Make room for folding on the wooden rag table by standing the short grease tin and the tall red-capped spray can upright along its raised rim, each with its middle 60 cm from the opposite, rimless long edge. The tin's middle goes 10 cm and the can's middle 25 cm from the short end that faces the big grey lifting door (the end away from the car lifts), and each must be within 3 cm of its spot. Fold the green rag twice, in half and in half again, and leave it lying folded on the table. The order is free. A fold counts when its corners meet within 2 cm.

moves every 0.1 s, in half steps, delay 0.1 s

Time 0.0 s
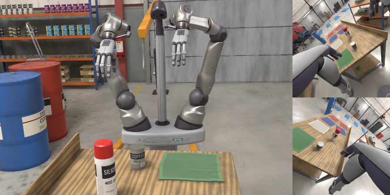C516 R457575634500600501480501402106t516488636i528615637m505616638r482616634 L536567654499600500520501598105t517512636i528385637m506384638r482384634

hold
R495504488498504496500
R489512469495510490500
R483520445491516485500t500501500i500499500m500499500r500499500
R477524426486520481500
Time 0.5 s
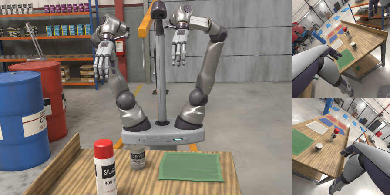C516 R455577628506600497473499404106t516488636i528614637m505616638r482616634 L536567654499600499520501598105t517512636i528385637m505384638r482384634

R472526412484524477500t500504501i500497501m500498500r500499500
R470526406482524476500t500501501i500499501m500498500r500498500
R469528402482522476500r500499500
R471528402482520476500r500499500
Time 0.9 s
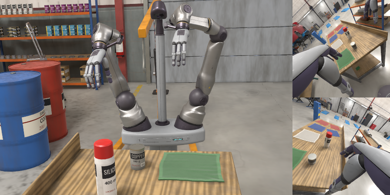C516 R450583607522596484457495410106t517490636i528613638m505614638r483614634 L536567654499600499520501598105t517512636i528385637m506384638r482384634

R471528400480520476500
R471528400480518476500t500501500
R473530400480516476500i500499500m500499500r500499500
R475532398480514474500
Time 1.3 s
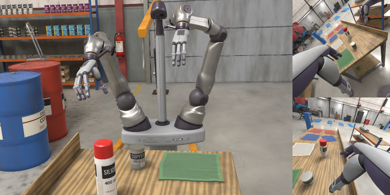C516 R444590582538586466443492418105t517491637i528612638m506613638r483613634 L536567654499600499520501598105t517512636i528385637m506384638r482384634

R477534400478512474500i500499500m500498500r500499500
R479536399478512474500t500501500m500499500
R481538399480510474500i500499500m500499500r500499500
R483542399480508474500
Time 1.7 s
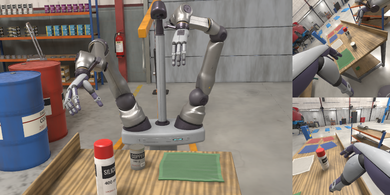C516 R440597563549573452436493423103t517492637i528611638m506612638r483612634 L536567654499600499520501598105t517512636i528385637m506384638r482384634

R488542411480506474500i500499500m500498500r500499500
R493538426484504477500r500499500
R494534432484502481500m500499500
R491528443487502485500t500501500i500499500m500499500r500499500
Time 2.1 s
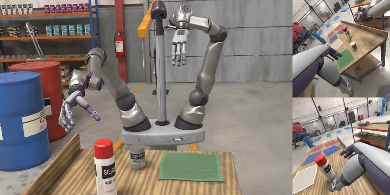C516 R439605546558558443433494426101t517492637i528610638m506610638r483611634 L536567654499600499520501598105t517512636i528385637m505384638r482384634

R494526456491502487500
R499520468493500489500
R501518470493500489500
R501520470493500491500
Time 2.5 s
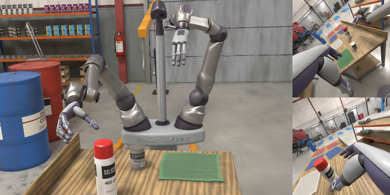C516 R439610538563548439432496427100t517493637i528609638m506610638r483610634 L536567654499600499520501598105t517512636i528385637m506384638r482384634

R502520472493500491500
R505528467491500487500r500499500
R512542455488498483500
R515554446486496479500t500501500i500499500m500499500r500499500
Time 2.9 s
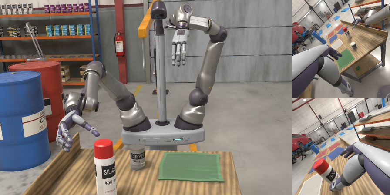C516 R441616530568538437433498426100t517493637i528609638m506610638r483610634 L536567654499600499520501598105t517512636i528385637m506384638r482384634

R516552452486496479500
R515540467488498483500
R511520483493500491500
R501506494
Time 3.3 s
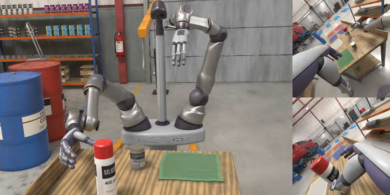C516 R444624523573524436434500425098t517494637i528608638m506609638r483609634 L536567654499600499520501598105t517512636i528385637m506384638r482384634

R500500498
hold
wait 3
R502498500
hold
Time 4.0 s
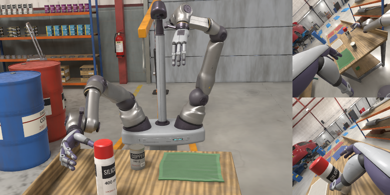C516 R444624522573524436434500425098t517495637i528608638m506609638r483609634 L536567654499600500520501598105t517512636i528385637m506384638r482384634

hold
hold
R513506489t500501500i500499500m500499500r500499500
R528512475t500502500i500498500m500498500r500497500
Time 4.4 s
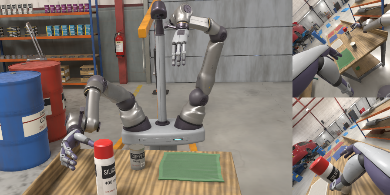C516 R445624521573524436434500425097t517495637i528608638m506609638r483609634 L536567654499600500520501598105t517512636i528385637m505384638r482384634

R541516466t500505501
R541514464t500502500m500498500
R545518462t500503500i500499500m500499500r500498500
R543518464t500506500i500497500m500498500r500498500
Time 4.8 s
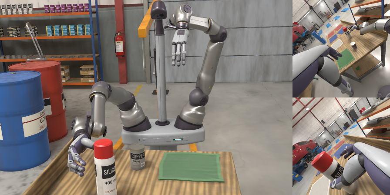C516 R455628514573524436434500425091t517498637i528606638m505607638r483606634 L536567654499600499520501598105t517512636i528385637m505384638r482384634

R537514469t499501500i500499500m500499500
R530510475t499498500i500499500m500498500
R513506485
hold
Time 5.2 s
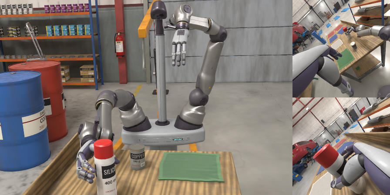C516 R461631509573524436434500425089t516498637i527604638m505605638r483605634 L536567654499600500520501598105t517512636i528385637m505384638r482384634

hold
hold
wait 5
Rt500505500i500495500m500494500r501494500
Rt500511500i499490500m500489500r501489500
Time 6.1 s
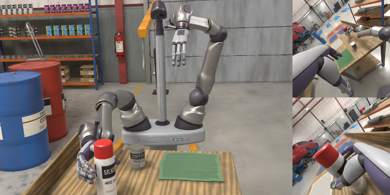C516 R461630509573524436434500425087t516499637i527603638m506603638r483604634 L536567654499600500520501598105t517512636i528385637m505384638r482384634

Rt500511500i499489500m500488500r501488500
Rt500511500i499490500m500488500r501488500
Rt500510500i499489500m500488500r501488500
Rt500498500i499489500m500489500r501489500
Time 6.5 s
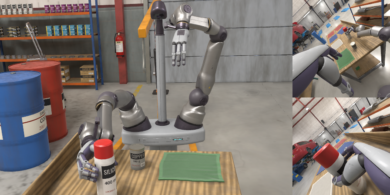C516 R461630509573524436434500425061t516511637i526589638m505588638r485588634 L536567654499600500520501598105t517512636i528385637m506384638r482384634

Rt500501500i500500499m500500499r500499500
Rt501512499i500499499m500500499r500499500
Rt501522498i500497499m500500499
Rt501522498i499491499m500496499
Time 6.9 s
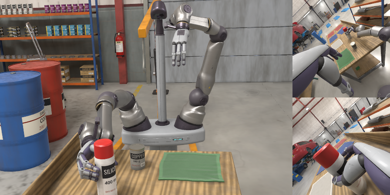C516 R461630509573524436434500425060t517512637i526588638m505588638r485586634 L536567654499600500520501598105t517512636i528385637m506384638r482384634

R500494500t500522498i499487499m500492499r500497499
R500484500m500491499
R500476500
R498472500t502522497r500497500
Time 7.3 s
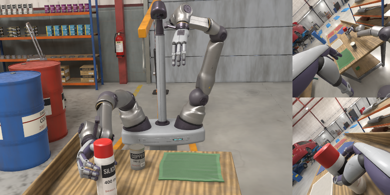C516 R461628508573524436434500425058t515512637i526586638m506587638r485587634 L536567654499600500520501598105t517512636i528385637m506384638r482384634

R498480500t503522497
R500488500
hold
hold
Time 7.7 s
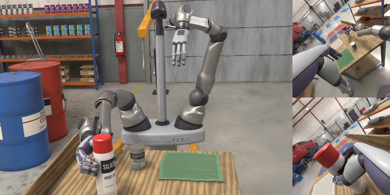C516 R461626508573524436434500425058t516512637i526586638m505587638r485587634 L536567654499600500520501598105t517512636i528385637m506384638r482384634

hold
R488498519500498500500
R475498540500496500500
R463496559
R458502570500496500500
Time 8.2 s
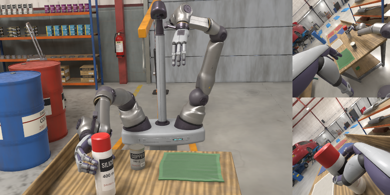C516 R457625514574524437435500424058t516512637i526586638m505587638r485587634 L536567654499600500520500598105t517512636i528385637m505384638r482384634

R456500574500494500500
R456500574
R457498576500494502500
R454500574500494502500
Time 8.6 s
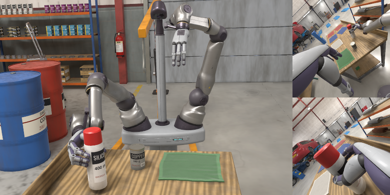C516 R448625530575524438436500423058t516512637i526586638m506587638r485586634 L536567654499600500520500598105t517512636i528385637m506384638r482384634

R454502574502494500500
R456500574502494500500
R458500570500494500500
R460500568500494500500
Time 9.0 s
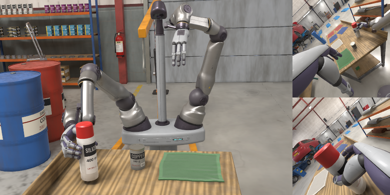C516 R438626546577524441439500421058t516512637i526586638m505587638r485586634 L536567654499600500520500598105t517512636i528385637m506384638r482384634

R470508551
R481516534500496500500
R489522517t504522497
R493522509
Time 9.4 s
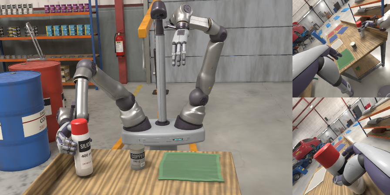C516 R432628556578524443441500419058t516512637i526586638m505587638r485586634 L536567654499600500520501598105t517512636i528385637m506384638r482384634

hold
R500506500t502517499i499491499m500494499
Rt500505500i500497500m500498500r500499500
R500504500t499499500i500501500m500501500r500501500
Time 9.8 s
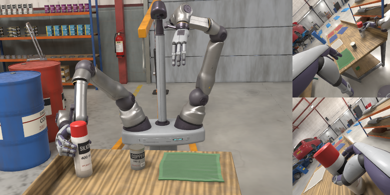C516 R432630556579524443442499419059t518512637i526587638m505587638r485586634 L536567654499600500520501598105t517512636i528385637m505384638r482384634

Rt499499500i500501500r500502500
Rt499499500i500502500m500502500r500503500
Rt499498500i500502500m500503500r500503500
Rt499496500i501507500m500507500r499507500
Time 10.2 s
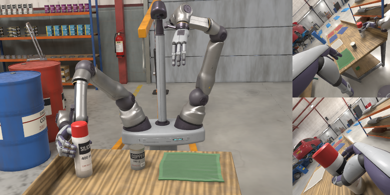C516 R432631557579524443441500419064t517509637i526589638m505589638r485588634 L536567654499600500520501598105t517512636i528385637m506384638r482384634

Rt499491500i501511500m500511500r499512500
Rt500490500i501512500m500512500r499514500
Rt500494500
hold
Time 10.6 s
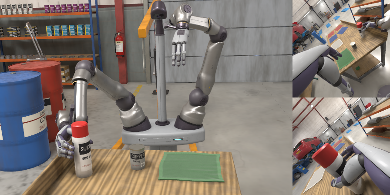C516 R432631557579524443441500419085t517499637i527601638m506601638r484602634 L536567654499600500520501598105t517512636i528385637m505384638r482384634

hold
hold
R500498500
hold
hold
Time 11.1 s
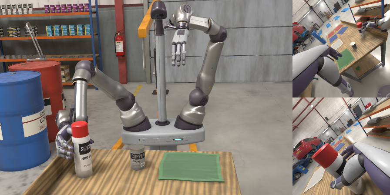C516 R432630557579524443441500419088t516499637i527603638m505603638r483605634 L536567654499600500520501598105t517512636i528385637m506384638r482384634

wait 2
R483486512i500502500m500501500
R466474525t500498500i500503500m500503500r500502500
R453464534
R453458534500500502500i500502500
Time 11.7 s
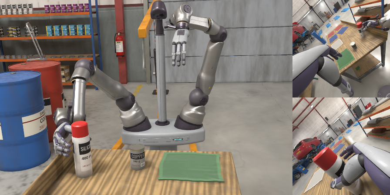C516 R427627560579524443441500419091t516498637i527605638m506605638r483605634 L536567654499600500520501598105t517512636i528385637m506384638r482384634

R462442525499500508500
R479426512498502518500
R500408498496506526500
R517400490497506532500
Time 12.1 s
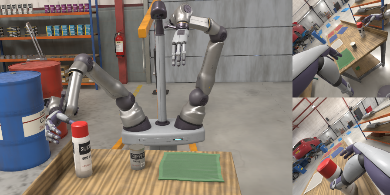C516 R420613564575531442441493420093t516497637i528607638m505606638r483606634 L536567654499600500520501598105t517512636i528385637m506384638r482384634

R527400488499508534500
R529408489501508534500
R537418491503508534500
R543430492507508534500
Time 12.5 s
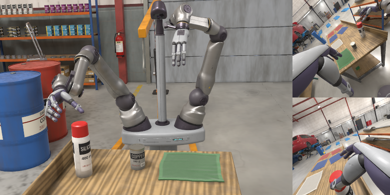C516 R425593562562548438440478423093t516497637i528607638m505606638r483606634 L536567654499600500520501598105t517512636i528385637m505384638r482384634

R553452491513506533500
R557470491515504533500
R564494492519502528500t500503500i500499500
R570512492522500526500t500500499
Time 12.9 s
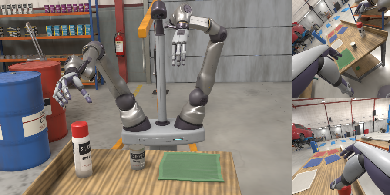C516 R436585560545567442444471423093t516497637i528607638m505606638r483606634 L536567654500600500520501598105t517512636i528385637m505384638r482384634

R574528491526496526500t500502500m500499499
R576540493526494526500t500498500m500500499
R578550497526494524500
R578556499526494524500m500501500
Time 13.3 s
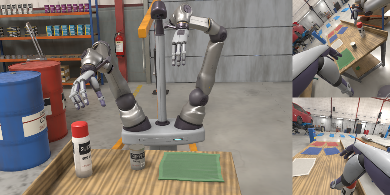C516 R452592559532585457451476416092t516497637i527606638m506606637r483606634 L536567654500600500520501598105t517512636i528385637m506384638r482384634

R579560503528492522500
R577564507528492522500
R575566509526492522500
R573566512526490522500
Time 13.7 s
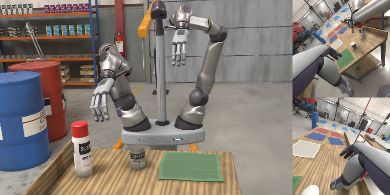C516 R468606561518596477459486410093t516496637i527606638m505606637r483606634 L536567654500600500520501598105t517512636i528385637m506384638r482384634

R572566516526490522500
R566562518524490520500
R550548516518492517500
R535536511513494513500
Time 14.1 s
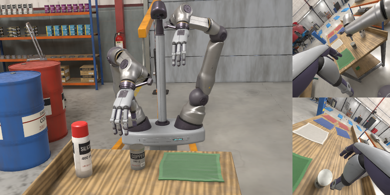C516 R482620566504600496468497405093t516496637i527606638m506606638r483606634 L536567654500600500520501598105t517512636i528385637m506384638r482384634

R519518506
R506506501
hold
hold
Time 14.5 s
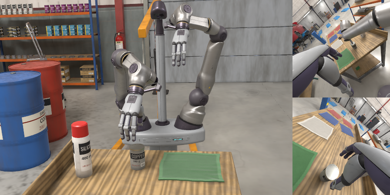C516 R485623567500600500469500405093t516496637i527606638m506606638r483606634 L536567654499600500520501598105t517512636i528385637m506384638r482384634

R500520500t500501500i500499500m500499501r500499500
R500540500t500504500m500498500r500498500
R502554502t500501500m500497500r500499500
R502558502t500502500m500499500r500497500
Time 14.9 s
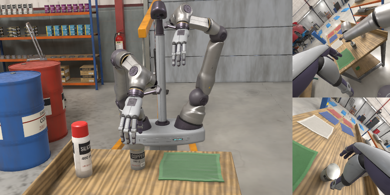C516 R485629567500600500469500405090t517499637i527605638m505605638r483605634 L536567654499600500520501598105t517512636i528385637m506384638r482384634

R502562502t500508501i500495500m500497500
R500562500t500503500i500497500m500497500r500497500
R502552500t500500499i500501500m500499500
R500540502t500504500i500498500m500498500
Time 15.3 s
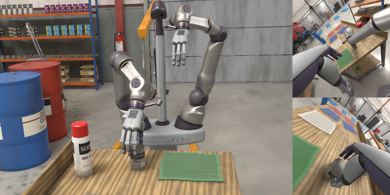C516 R486642567500600500469500405082t517503637i527601638m506602638r484602634 L536567654499600500520501598105t517512636i528385637m505384638r482384634

R500520502t500499500i500499500m500499500
R500508500t500503500i500499500m500498500
Rt500497500m500501500
Rm500501500
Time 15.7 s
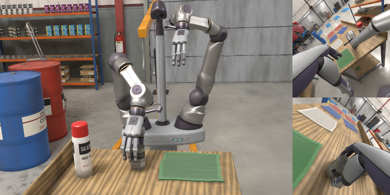C516 R486646568500600500469500405080t517504637i527601638m506601638r484602634 L536567654499600500520501598105t517512636i528385637m506384638r482384634

Rt500501500i500499500m500497500r500498500
Rt500509500i499493500m500491500r501493500
Rt500510500i499490500m500488500r501489500
Rt500510500i499490500m500488500r501489500
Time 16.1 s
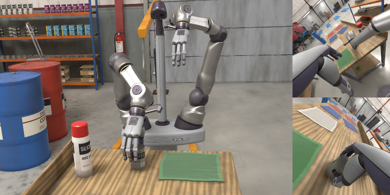C516 R486646568500600500469500405068t517509637i526595639m505593638r484595634 L536567654499600500520501598105t517512636i528385637m506384638r482384634

Rt500509500i499491500m500488500r501489500
Rt500509500i499490500m500495500r501489500
Rt500498500i500500499m500500499r500495499
Rt500504499i500500499m500499499
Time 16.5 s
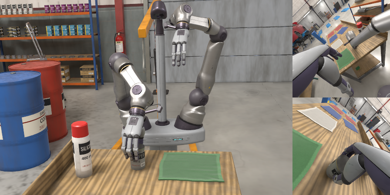C516 R486646568500600500469500405056t517514637i526586638m506586638r485582634 L536567654499600500520501598105t517512636i528385637m506384638r482384634

Rt500510498i500497499m500496499
Rt500514498i500493499m500495499
R500498500m500494499
R500488500t501515498i499490499m500490498r500496500
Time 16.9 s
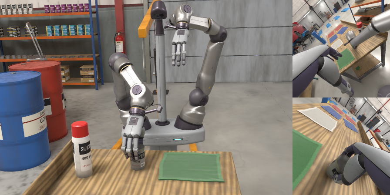C516 R486646568500600500469500405054t517517637i526586638m505587638r485583633 L536567654499600500520501598105t517512636i528385637m506384638r482384634

R500478500
R500474500
R500478500i499492499m500491499
R500486500
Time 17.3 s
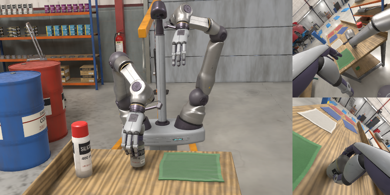C516 R486641568500600500469500405053t517516637i526585638m506586638r486579633 L536567654499600500520501598105t517512636i528385637m506384638r482384634

hold
hold
hold
R477500512
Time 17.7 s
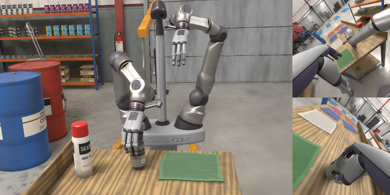C516 R486641568500600500469500405053t517516637i526585638m505585639r486579633 L536567654499600500520501598105t517512636i528385637m505384638r482384634

R450500527
R431498536
R423500541502498500500
R416500544
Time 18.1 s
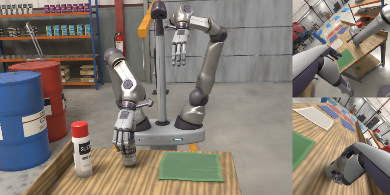C516 R470641576500600500470500405053t517516637i526585638m505585639r486579633 L536567654499600500520501598105t517512636i528385637m505384638r482384634

R414500546500498500500
R416500546
R416500546
R418500543
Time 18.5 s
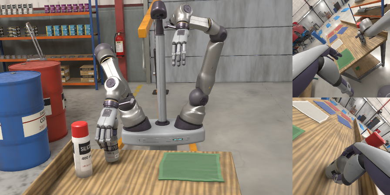C516 R454641585500600500471500404053t517516637i526585638m505585639r486579633 L536567654499600500520500598105t517512636i528385637m506384638r482384634

R420500543502498500500
R437508534
R452514524
R475522512500500502500
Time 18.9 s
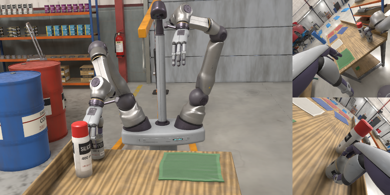C516 R440643592501600501472501404053t517516637i526585638m506585639r486579633 L536567654499600500520501598105t517512636i528385637m506384638r482384634

R489524507
R498516502
R498514502t500512499i500494500m500494499
Rt500504500i500498500m500498500
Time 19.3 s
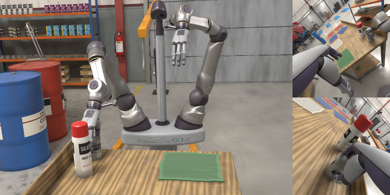C516 R438645593500600500472500404053t517516637i526585638m506585638r486579633 L536567654499600500520501598105t517512636i528385637m505384638r482384634

R498508500t500499500i500500499m500501500r500501500
Rt500498500i500501500m500501500r500502500
Rt500498500i500501500m500502500r500503500
Rt500498500i500502500m500503500r500503500
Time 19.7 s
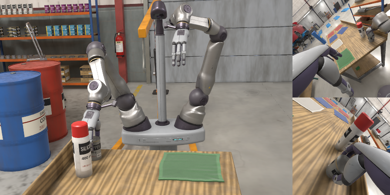C516 R438646593500600500472500404057t517514637i526588638m505587639r485581633 L536567654499600500520501598105t517512636i528385637m505384638r482384634

Rt500495500i500505500m500507500r499507500
Rt499490500i501510500m500511499r499515500
Rt499490500i501511500m500512499r498517500
hold
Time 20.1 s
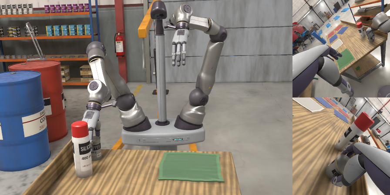C516 R438646593500600500472500404076t517505637i527597638m505598638r484596634 L536567654499600500520501598105t517512636i528385637m505384638r482384634

Rm500503500
hold
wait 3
R500498500
hold
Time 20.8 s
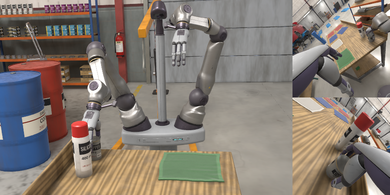C516 R438646593500600500472500404082t516502637i527600638m506601638r484601633 L536567654499600500520501598105t517512636i528385637m505384638r482384634

hold
hold
R500480500t500499500i500501500m500501500r500501500 L507514483496494500500t500495501i499505501m500506500r501506500
R500458500t500498500i500502500m500502500r500503500 L515530465490488499500t500489501i499511501m500511500r501511500
R504444500t500498500i500503500m500503500 L524546450486482497500t500489501i499513500m500512500r501512500
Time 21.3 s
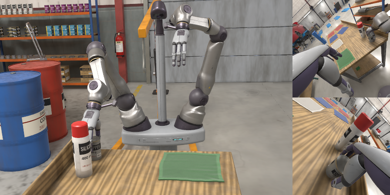C516 R438643593500600500472500404083t516501637i527601638m505601638r484601633 L537569651500600497517503599104t517509637i528388638m506388638r483387634

R512444499t500502500i500499500m500499500r500499500 L527554437484480497500t500488500i499511500m500512500r501512500
R538460495500498500500 L530562431486482497500t500489500i499510500m500512500r501512500
R563482490500496500500i500496500r500496500 L532564429486484497500t500489500i499511500m500512500r501512500
R579502487502496500500t500502500r500496500 L532564427488488497500t500489500i499510500m500512500r501512500
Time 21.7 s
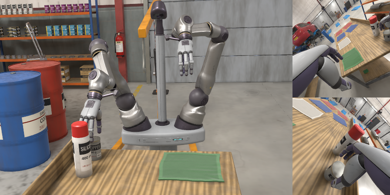C516 R444633592500600500473500404082t516502637i527600638m506601638r484601633 L543581637503599487504512599073t517494637i527404638m505404638r484404634

R585510486500496498500t500507501i500495501m500498500r501493500 L530566429490492497500t500490500i499510500m500512500r501512500
R589514488500496500500t500505500i499494500m500495500r500495500 L532568429492494497500t500491500i499512500m500512500r501512500
R589512490500496500500t500509500i499490500m500490500r501492500 L532568429494496497500t500491500i499512500m500505500r500505500
R590514492500496500500t500509500i499489500m500488500r501488500 L530568429496498496500t500491500i499506500m500505500r500505500
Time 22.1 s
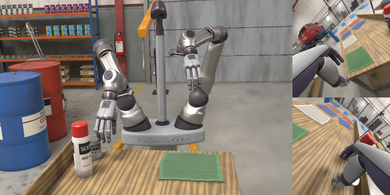C516 R465635589500600500476500403069t517509637i526592638m506596638r484593633 L550597620506598481498519598044t517480637i525420638m506419638r486419634

R590514494498496500500t500510500i499488500m500488500r501488500 L528572429t500498499i500503499r500504500
R588512494498496500500t500510500i499488500m500488500r501488500 L528572433t501490498i499508498m500507499
R590512496498496500500t500509500i500495500m500489500r500496500 L530574431500502500500t500501500i500501500m500501500
R590512498496494498500t500508500i500496500m500495500r500496500 L528574431504502502500t500493499i500504499m500501499
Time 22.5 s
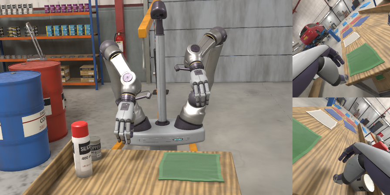C516 R484638588499600499479499402042t517521637i525578638m506580638r486579633 L557613605507598481499519598030t517472636i524427637m506424638r486423634

R588512498496494498500t500503500m500497500 L528574433506504503500t499502501i500497501m500499500
R588514500496496500500 L526576433506504503500
R589514502496496500500t500506498i500495499m500497499 L526578435506504503500
R583512505496496500500t500502500i500499500m500499500 L525576438508506505500t500501500
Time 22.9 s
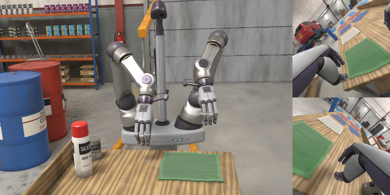C516 R501640588499600496482496402036t517525637i525577638m505577638r486578633 L561627593505599486501514599033t516474637i525424638m506424637r486423634

R575510503496496500500i500501500 L523570442509506507500
R556508503498496500500m500501500 L518554454507504505500
R540506502498496500500 L513538469504502504500
R520502502 L507518483
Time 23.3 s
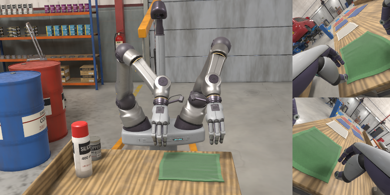C516 R515642589498600494485494401034t517526637i525577638m505577638r486577633 L566641582500600492504508600034t516474637i525424638m506423637r486423634

hold
R500500500 L500498500500500500500
R500500500
hold
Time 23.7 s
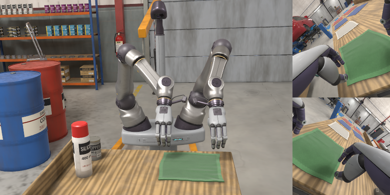C516 R517643589498600493485493401034t517526637i525577638m506577638r486577633 L566643581500600493504507600034t516474637i525424638m506423637r486423634

R500502502 L500502500
R503518512 L503518508
R506536522 L507536515
R506544524 L510544517
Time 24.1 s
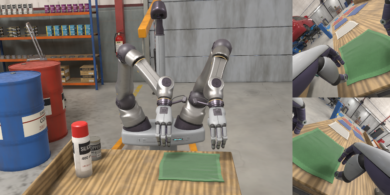C516 R517645590498600493485493401034t517526637i525577638m505577638r486577633 L567645582500600493504507600034t516474637i525424638m505423637r486423634

R506544520 L507544515
R505538514 L505538510
R503532506 L503530506
R500528502 L500526502
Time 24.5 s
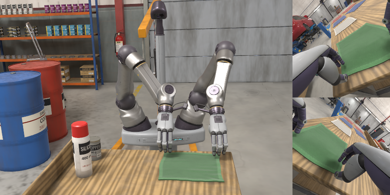C516 R519654594498600493485493401034t517526637i525577638m506577638r486577633 L568654585500600493504507600034t516474637i525424638m505423637r486423634

R500524502 L500524500
R500516500 L500520500
hold
hold
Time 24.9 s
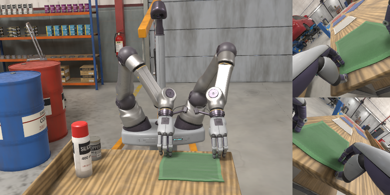C516 R519657594499600493485493401034t516527637i525577638m506577638r486577633 L568656585500600493504507600033t517473636i525424638m506423637r486423634

hold
Rt500504500i500496500m500496500r500496500 L498514498t500497501i500504500m500504500r500504500
Rt501505499i500498500m500499500r500495500 L498510498t500495501i499506500r500505500
Rt501512498i500495499m500498500r500495500 Lt500497501m500504501r500505500
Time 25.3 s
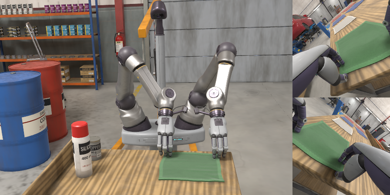C516 R519657594499600494485494401032t516527637i525575638m506575638r486575633 L568656586499600494504506600030t517472636i525426638m506425638r486425634

Rt502519495i499492498m500496499r500496500 Lt500496500i500505500m500504500r500505500
Rt502519495i499491498 Lt500494500m500504500
Rt501513496i499492498m500495498r500498500
Rm500496499r500498500 Lt500496500m500500501r500501500
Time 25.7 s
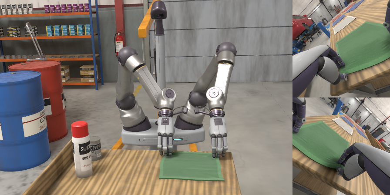C516 R519657594499600493485493401007t518546632i524567636m506571636r486571633 L568655586500600494504506600024t516472637i524431638m505430638r487431634

Rt500504499i500496499m500497500r500497500 Lt501490497i499506498m500502499r501506500
Ri500496499m500498500 Lt501483495i499510497m500505498r501507500
Rt500504499i500495499m500498500r500498500 Lt502480495i499511497m500506498
Rt500505499m500498500r500498500 Lt501485496i499508498
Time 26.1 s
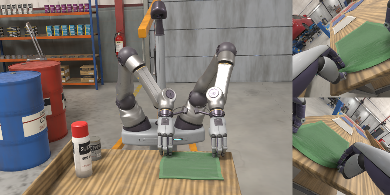C516 R519658594499600493485493401002t518548632i524565636m506567635r487568633 L568656585500600494504506600007t517460634i523439636m506434636r487437634

Ri500494499 Lt501490497m500502500
Rm500498500r500498500 Lt501489496i499507498m500502500r500502500
R500502500t500506498i499493498m500498500 L500504500t501488496i499508498m500503500
R500488500m500498500r500498500 L500488500r500502500
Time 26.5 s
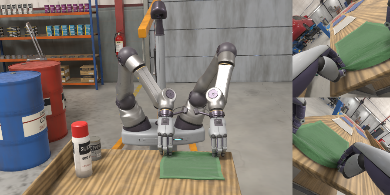C516 R519657594499600493485493401000t518548633i524565637m506565635r487565633 L568656585500600493504507600003t518458635i523440637m505437636r487439634

R500470500500500500500t500507498i499493498m500498500 L500472500500502500500t501487496i499509497m500503500r500502500
R498454500m500498500 L500456498500504500500t501486495i499510496m500503499r500502500
R498446498496500500500i499492498m500498500r500499500 L500446498502506500500m500503499r500502500
R500440498494500501500t501508497i499491497m500497499r500498500 L498438498502508500500t501486495i499511496m500503499r500502500
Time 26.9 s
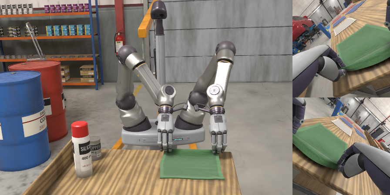C516 R518650594499600493485492401000t518549633i524565637m505564636r487564633 L568649585499600493506507600002t518458635i523440637m506439636r488441634

R500436496492500501500 L500434496502510500500
R500442498492500501500t501509497 L498442498502510498500
R500450498 L496454500502510498500t501485495m500503499
R500474498498500502500i499491497 L498476500
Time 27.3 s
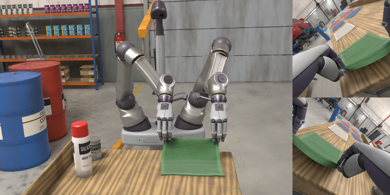C516 R518638593498599487485487402000t518549633i524565637m506564636r487562633 L567636584499600494513506599002t518458635i523440637m506440636r488443634

Rm500497499r500499500 L500492500i499512496r500501500
R500500500 Lm500504499
Ri499490497 Lt501484495
Rt501509496 Lt501484494r500501500
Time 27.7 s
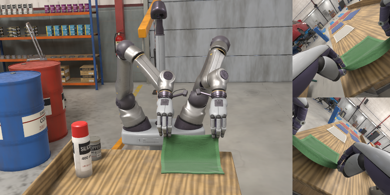C516 R518635593497599487485486402000t518549634i524564637m505563636r487561633 L567634584500600495515505599001t518458636i523440638m506441637r488444634

R500500496m500496499 L500502496t501483494i499513495m500504498
R498504476t501510496 L498504480498504500500r500501500
R496508454r500499500 L496508460496506502500r500501500
R495512440i499490496 L495514448496508502500
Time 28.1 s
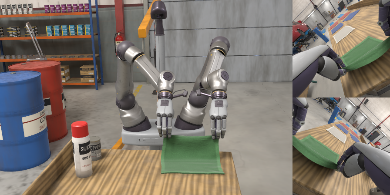C516 R518636588497599487485487402000t518549634i524564638m505563636r487561633 L567635580499600493517507598001t518458636i523440638m505441637r488445634

R492516434500498500500 L495518444496508500500
R495520438 L497522446496508500500
R495524442498498500500 L498524450494508501500
R496528450 L498528456494506501500
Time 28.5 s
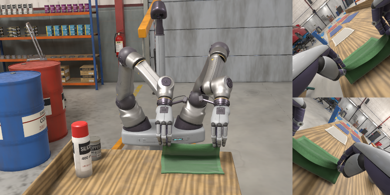C516 R517640575498599487487487402000t518549634i524564637m506563636r487560633 L566640569498600490523510597001t518457636i523439638m505441637r488445634

R494532452 L496530458496506500500
R496534456 L499532462496506502500
R496534456 L499534464496506502500
R498534460500498498500 L499532466496504500500
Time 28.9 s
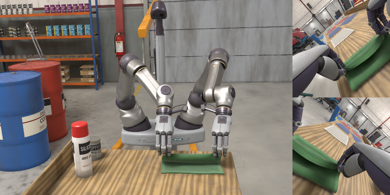C516 R516648565498599487487487402000t518549634i524564637m506563636r487560633 L566647560496599488527513595001t518457636i523439638m506441637r488445634

R497528466 L498526472498504500500i499514495
R498516480 L499514484498502500500
R497504494498500500500i499490497
R500498500t500504499i500495498m500500499r500503501 L500498500t500490496i499507497m500500499r500496500
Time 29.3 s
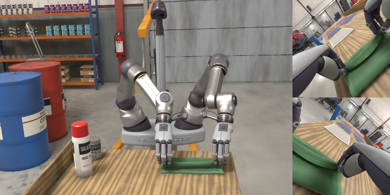C516 R515652560499599487488486402000t518549634i524564637m505563636r487560633 L565650556496599487529514595001t518458636i523440639m505441637r488445634

Rt499491502i500502500m500506501r499509501 Lt499502500i500496499m500492501r499489500
Rt499483502i501508500m500510501r499512500 Lt498511500i501487500m500487501r499485501
Rt499482503i501509501 Lt498513501i501488500m500488501r499490500
Rr500505500 Lr499491500
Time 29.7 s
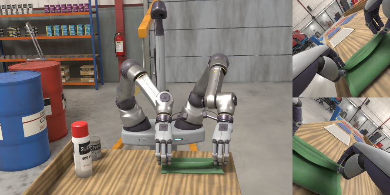C516 R515652560498599486488486402020t516534636i524571638m506571637r486571634 L565650556496599486529514595020t517466636i524429638m505429638r487432634

Rt500496500i500502500r500502500 Li500498499m500498500
Rt500499500 Lt500501500
Li500501500
hold
R500498500 L500498500
hold
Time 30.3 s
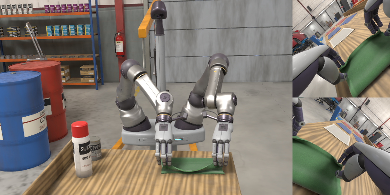C516 R515652560498599486488486402027t516530637i524572638m506573637r486573634 L565650556496599486529514595026t516470637i524428638m505427638r486426634

hold
hold
R501478506 L500494502
R499458510502498502500 L500488502
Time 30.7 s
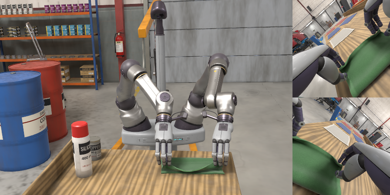C516 R515650561498599486488486402027t516530637i524572638m506573637r486573634 L565650556496599487529514595026t516470637i524428638m506427638r486426634

R495458508507492507500 L500480504
R488474505513486513500i500501500m500501500r500501500 L500480504
R484486503517478515500 L503476506
R482498502519474514500t500498500i500503500m500503500r500503500 L503478506i500499500m500499500
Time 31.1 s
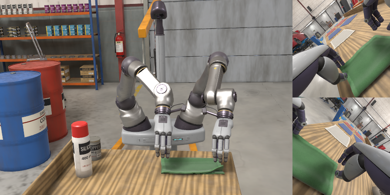C516 R513643562492600494499494400027t516530637i524573638m505573637r486574634 L565645557496599486529514595026t516470637i524428638m506427638r486426634

R482502504519472514500t500496500i500504500m500504500r500504500 L508480505502500498500
R486500503517468513500 L514482505t500502500i500498500m500498500r500498500
R488500503515466511500i500502500r500502500 L523486506504500498500
R490500505515466509500 L528490504504500496500t500503500i500497500m500498500r500497499
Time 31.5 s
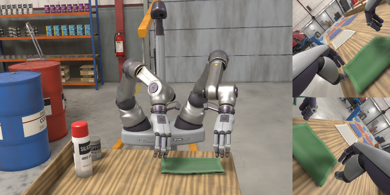C516 R509643564483598505524509403035t516526637i525577638m506577637r486578634 L569641559498599488529512595030t516472637i525426638m506425638r486425634

R492500505512464505500 L533492505506500495500m500498500
R494500503508464503500 L533490507506500495500t500502500i500497500m500498500r500498500
R496500502506464501500 L533490507506500497500t500503500i500497500m500497500r500497500
R498500502504462500500 L535490509506500497500
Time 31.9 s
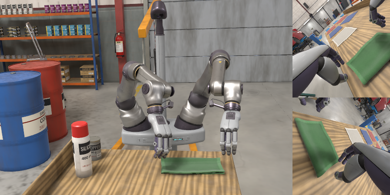C516 R508643564480598506546515413035t516526637i525577638m506577637r486578634 L576639560500600491529508595035t516474637i525422638m505422638r486422634

R498500502500462500500 L537490509506502497500t501503500i500497500m500497500r500497500
R498500502498464498500 L537488509506502497500r500498500
R500500500496464496500 L535488509504504498500t500504500i500497500m500497500r500497500
R502500498493464495500 L535488511504504498500t500503500
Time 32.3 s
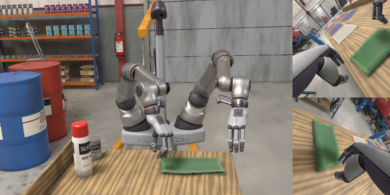C516 R508643564481598499569513429035t516526637i525577638m505577637r486578634 L584637562502600495531504595041t517477637i525419638m506419638r486419634

R504500498492466495500 L535488511506506499500t500504500i500496500m500496500r500496500
R504500498490466495500 L533488511504506502500i500498500m500498500r500498500
R506500497488466495500 L531490511504506502500t500504500i500496500m500496500r500496500
R506500497483468493500 L529490511504506500500t500502500i500498500m500498500r500498500
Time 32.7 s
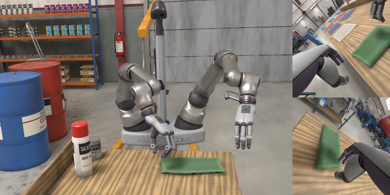C516 R510643563486598487585505448035t516526637i525577638m505577637r486578634 L591634565501600498535501594049t516481637i525416638m506416638r485415634

R506500495481468494500 L525492510502508500500t500504500i500496500m500496500r500496500
R506500495481468494500 L523492510502508502500t500502500i500498500m500498500r500498500
R505502493479472494500 L521492508502506502500t500503500i500497500m500497500r500497500
R505502493479476494500 L517494507500504502500t500502500
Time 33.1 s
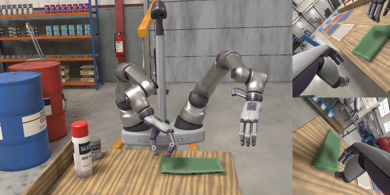C516 R511643561496595470595494469035t516526637i525577638m505577637r486578634 L596632567501600500540500592056t516484637i526412638m505412638r485412634

R506502495484480495500 L512494505500504502500t500502500m500498500r500498500
R502500496488486495500 L510496505i500499500
R500500498494492497500 L504498504500502500500
hold
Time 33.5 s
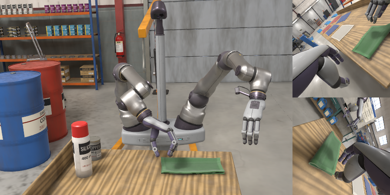C516 R512643560503592461597489481035t516526637i525577638m505577637r486578634 L598632568500600500542500591059t516486637i526411638m506410638r485410634

hold
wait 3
R502500502
R502502502
hold
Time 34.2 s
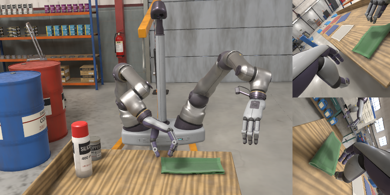C516 R513644560503592461597489481035t516526637i525577638m505577637r486578634 L598632568500600500542500591059t516486637i526411638m506410638r485410634

hold
hold
R503518508
R504536518
R504542518
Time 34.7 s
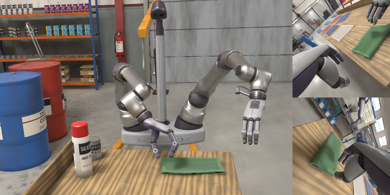C516 R513648562503592461597489481035t516526637i525577638m505577637r486578634 L598632568500600500542500591059t516486637i526411638m506410638r485410634

R503538514
R503534508
R500526504
R500526502
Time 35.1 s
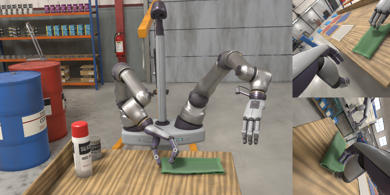C516 R514655564503592461597489481035t516526637i525577638m505577637r486578634 L598632568500600500542500591059t516486637i526411638m505410638r485410634

R500522500
R500516500
Rt501499500
hold
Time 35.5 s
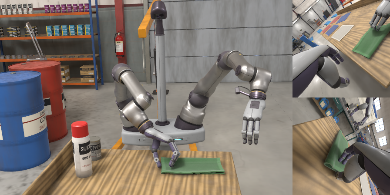C516 R514657564503592461597489481035t515526636i525577638m505577637r486578634 L598632568500600500542500591059t516486637i526411638m506410638r485410634

Rt502498500
Rt502502500i500498500m500498500r500497500
Rt501503500i500496500m500496500r500496500
R500512500t501501500i500499500m500501500r500495500
Rt502508499i500496499m500499500r500496500
Rt503515497i499492498m500497499r500497500
Rt503519495i499489497m500494498
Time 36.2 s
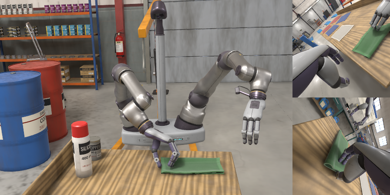C516 R514657564503592461597488481029t515530636i525575637m506576637r486572634 L598632568500600500542500591059t516486637i526411638m505410638r485410634

Rt502514496i499490498m500495499r500498500
Rt501508498i499493499m500496499r500498500
Ri500495500m500497500r500497500
Rt500505499i500494499m500497500
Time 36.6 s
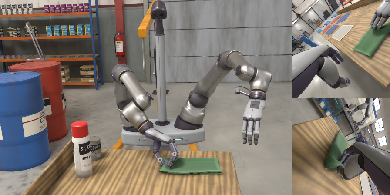C516 R514657564504592461597488480007t518545633i524567636m506569636r487569634 L598632568500600500542500591059t516486637i526411638m505410638r485410634

Rt500506499i499493499m500497500r500497500
Rt501506498m500497499r500497500
Rt501507497i499492498m500496499r500497500
R502502500t501508497m500496499r500497500
R510486499498500502500
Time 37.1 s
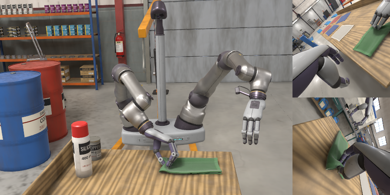C516 R514657564504592461597488481004t518545633i524566637m506566636r487565634 L598632568500600500542500591059t516486637i526411638m506410638r485410634

R518470498496500500500i499492498
R524460498496500498500t500506499i499494499
R530458497494500497500t500500501i500497499m500499500
R536458497494500497500t500499501i500497500r500499500
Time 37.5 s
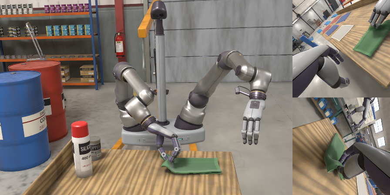C516 R519649564504591458597486481005t518545634i524566637m505566636r487564634 L598632568500600500542500591059t516486637i526411638m505410638r485410634

R544458496494500497500m500498500r500498500
R552462493494502497500t500501500
R556462493494502497500t500503499i500496499
R556464493494500497500m500498500r500499500
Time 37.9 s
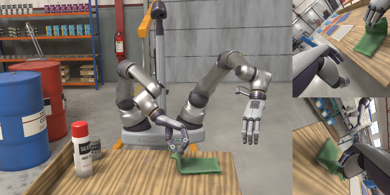C516 R530641562506589454597483481006t517543635i524565638m505565637r487562634 L598632568500600500542500591059t516486637i526411638m506410638r485410634

R554466493494500497500
R544474494r500499500
R532480497496500498500
R514492499i500496499
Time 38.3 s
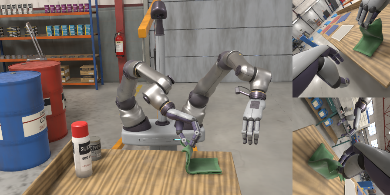C516 R539635561508587451596481481005t517543635i524565638m506565637r487561634 L598632568500600500542500591059t516486637i526411638m506410638r485410634

R502498500
hold
hold
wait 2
R520512498
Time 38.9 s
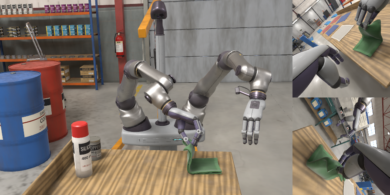C516 R540634561508587451596481481005t517543635i524564638m505564637r487561634 L598632568500600500542500591059t516486637i526411638m505410638r485410634

R542526498500500502500
R550536498
R546538498
R540544498
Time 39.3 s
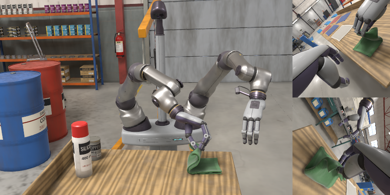C516 R549642561507587451597482481005t517543635i524564638m505564637r487561634 L598632568500600500542500591059t516486637i526411638m505410638r485410634

R534544499500500500500
R530542499500500502500
R524536500
R514522499
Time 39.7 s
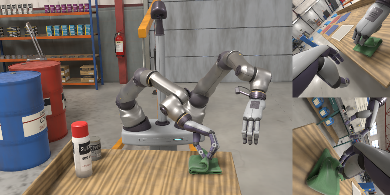C516 R555650561506587451597483481005t517543635i524564638m505564637r487561634 L598632568500600500542500591059t516486637i526411638m505410638r485410634

hold
Rt500499500i500499499m500501500r500503500
Rt500493501i500504500m500505500r499508500
Rt499488502i501508501m500508501r499508500
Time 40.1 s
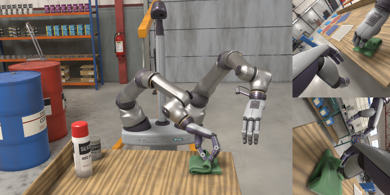C516 R556651560506587451597483481009t517541635i524566637m505566637r487564634 L598632568500600500542500591059t516486637i526411638m505410638r485410634

Rt500489502i501508501r499509500
Rt500493501i500504500
Rm500501500
hold
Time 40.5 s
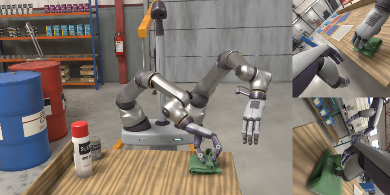C516 R556651560506587451597483481026t517530637i524572638m505573638r486573634 L598632568500600500542500591059t516486637i526411638m506410638r485410634

hold
hold
R500498500
hold
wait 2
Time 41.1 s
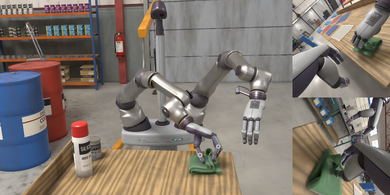C516 R556651560506587451597483481026t517530637i524572638m506572638r486573634 L598632568500600500542500591059t516486637i526411638m506410638r485410634

hold
R496480504
R493458509t500498500i500502500m500503500r500502500
R486444519502502502500t500497500i500503500r500503500
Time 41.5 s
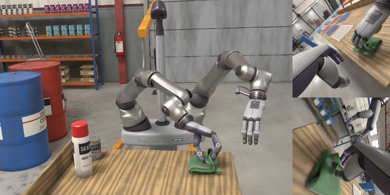C516 R555647561506587451597483481027t517530637i524573638m505573638r486574634 L598632568500600500542500591059t516486637i526411638m505410638r485410634

R479446530506504503500t500498500i500502500r500502500
R468442543508504503500t500494500i501506500m500506500r499506500
R460438552510506505500t500498500i500502500m500502500r500502500
R459438554510508505500t500493500i501506500m500506500r499506500
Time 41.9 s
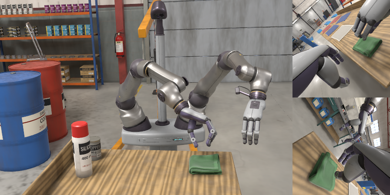C516 R548634570502590456596486477037t516525637i525578638m506579638r486579634 L598632568500600500542500591059t516486637i526411638m505410638r485410634

R462446550510506505500t500498500i500502500m500501500r500501500
R467456541508504503500t500493500i501507500m500506500r499507500
R478470528508504503500t500491500i501509500m500509500r499509500
R489484515
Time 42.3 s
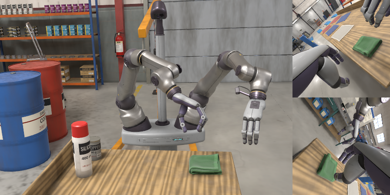C516 R541624579498592461596491473050t516518637i526585638m506585638r485586634 L598632568500600500542500591059t516486637i526411638m505410638r485410634

R496496504
hold
hold
hold
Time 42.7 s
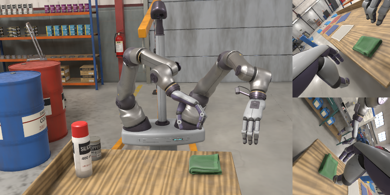C516 R541624580497592462596491472059t516514637i526589638m506590638r485590634 L598632568500600500542500591059t516486637i526411638m505410638r485410634

hold
hold
hold
hold
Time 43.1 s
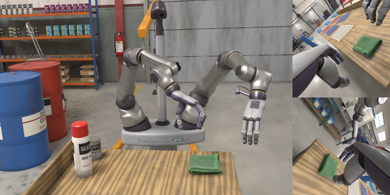C516 R541624580497592462596491472059t516514637i526589638m505590638r485590634 L598632568500600500542500591059t516486637i526411638m505410638r485410634

hold
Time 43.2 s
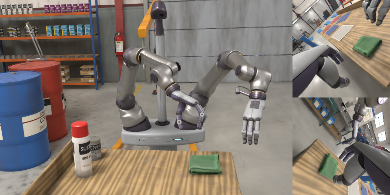C516 R541624580497592462596491472059t516514637i526589638m505590638r485590634 L598632568500600500542500591059t516486637i526411638m506410638r485410634

hold
hold
hold
hold
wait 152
done
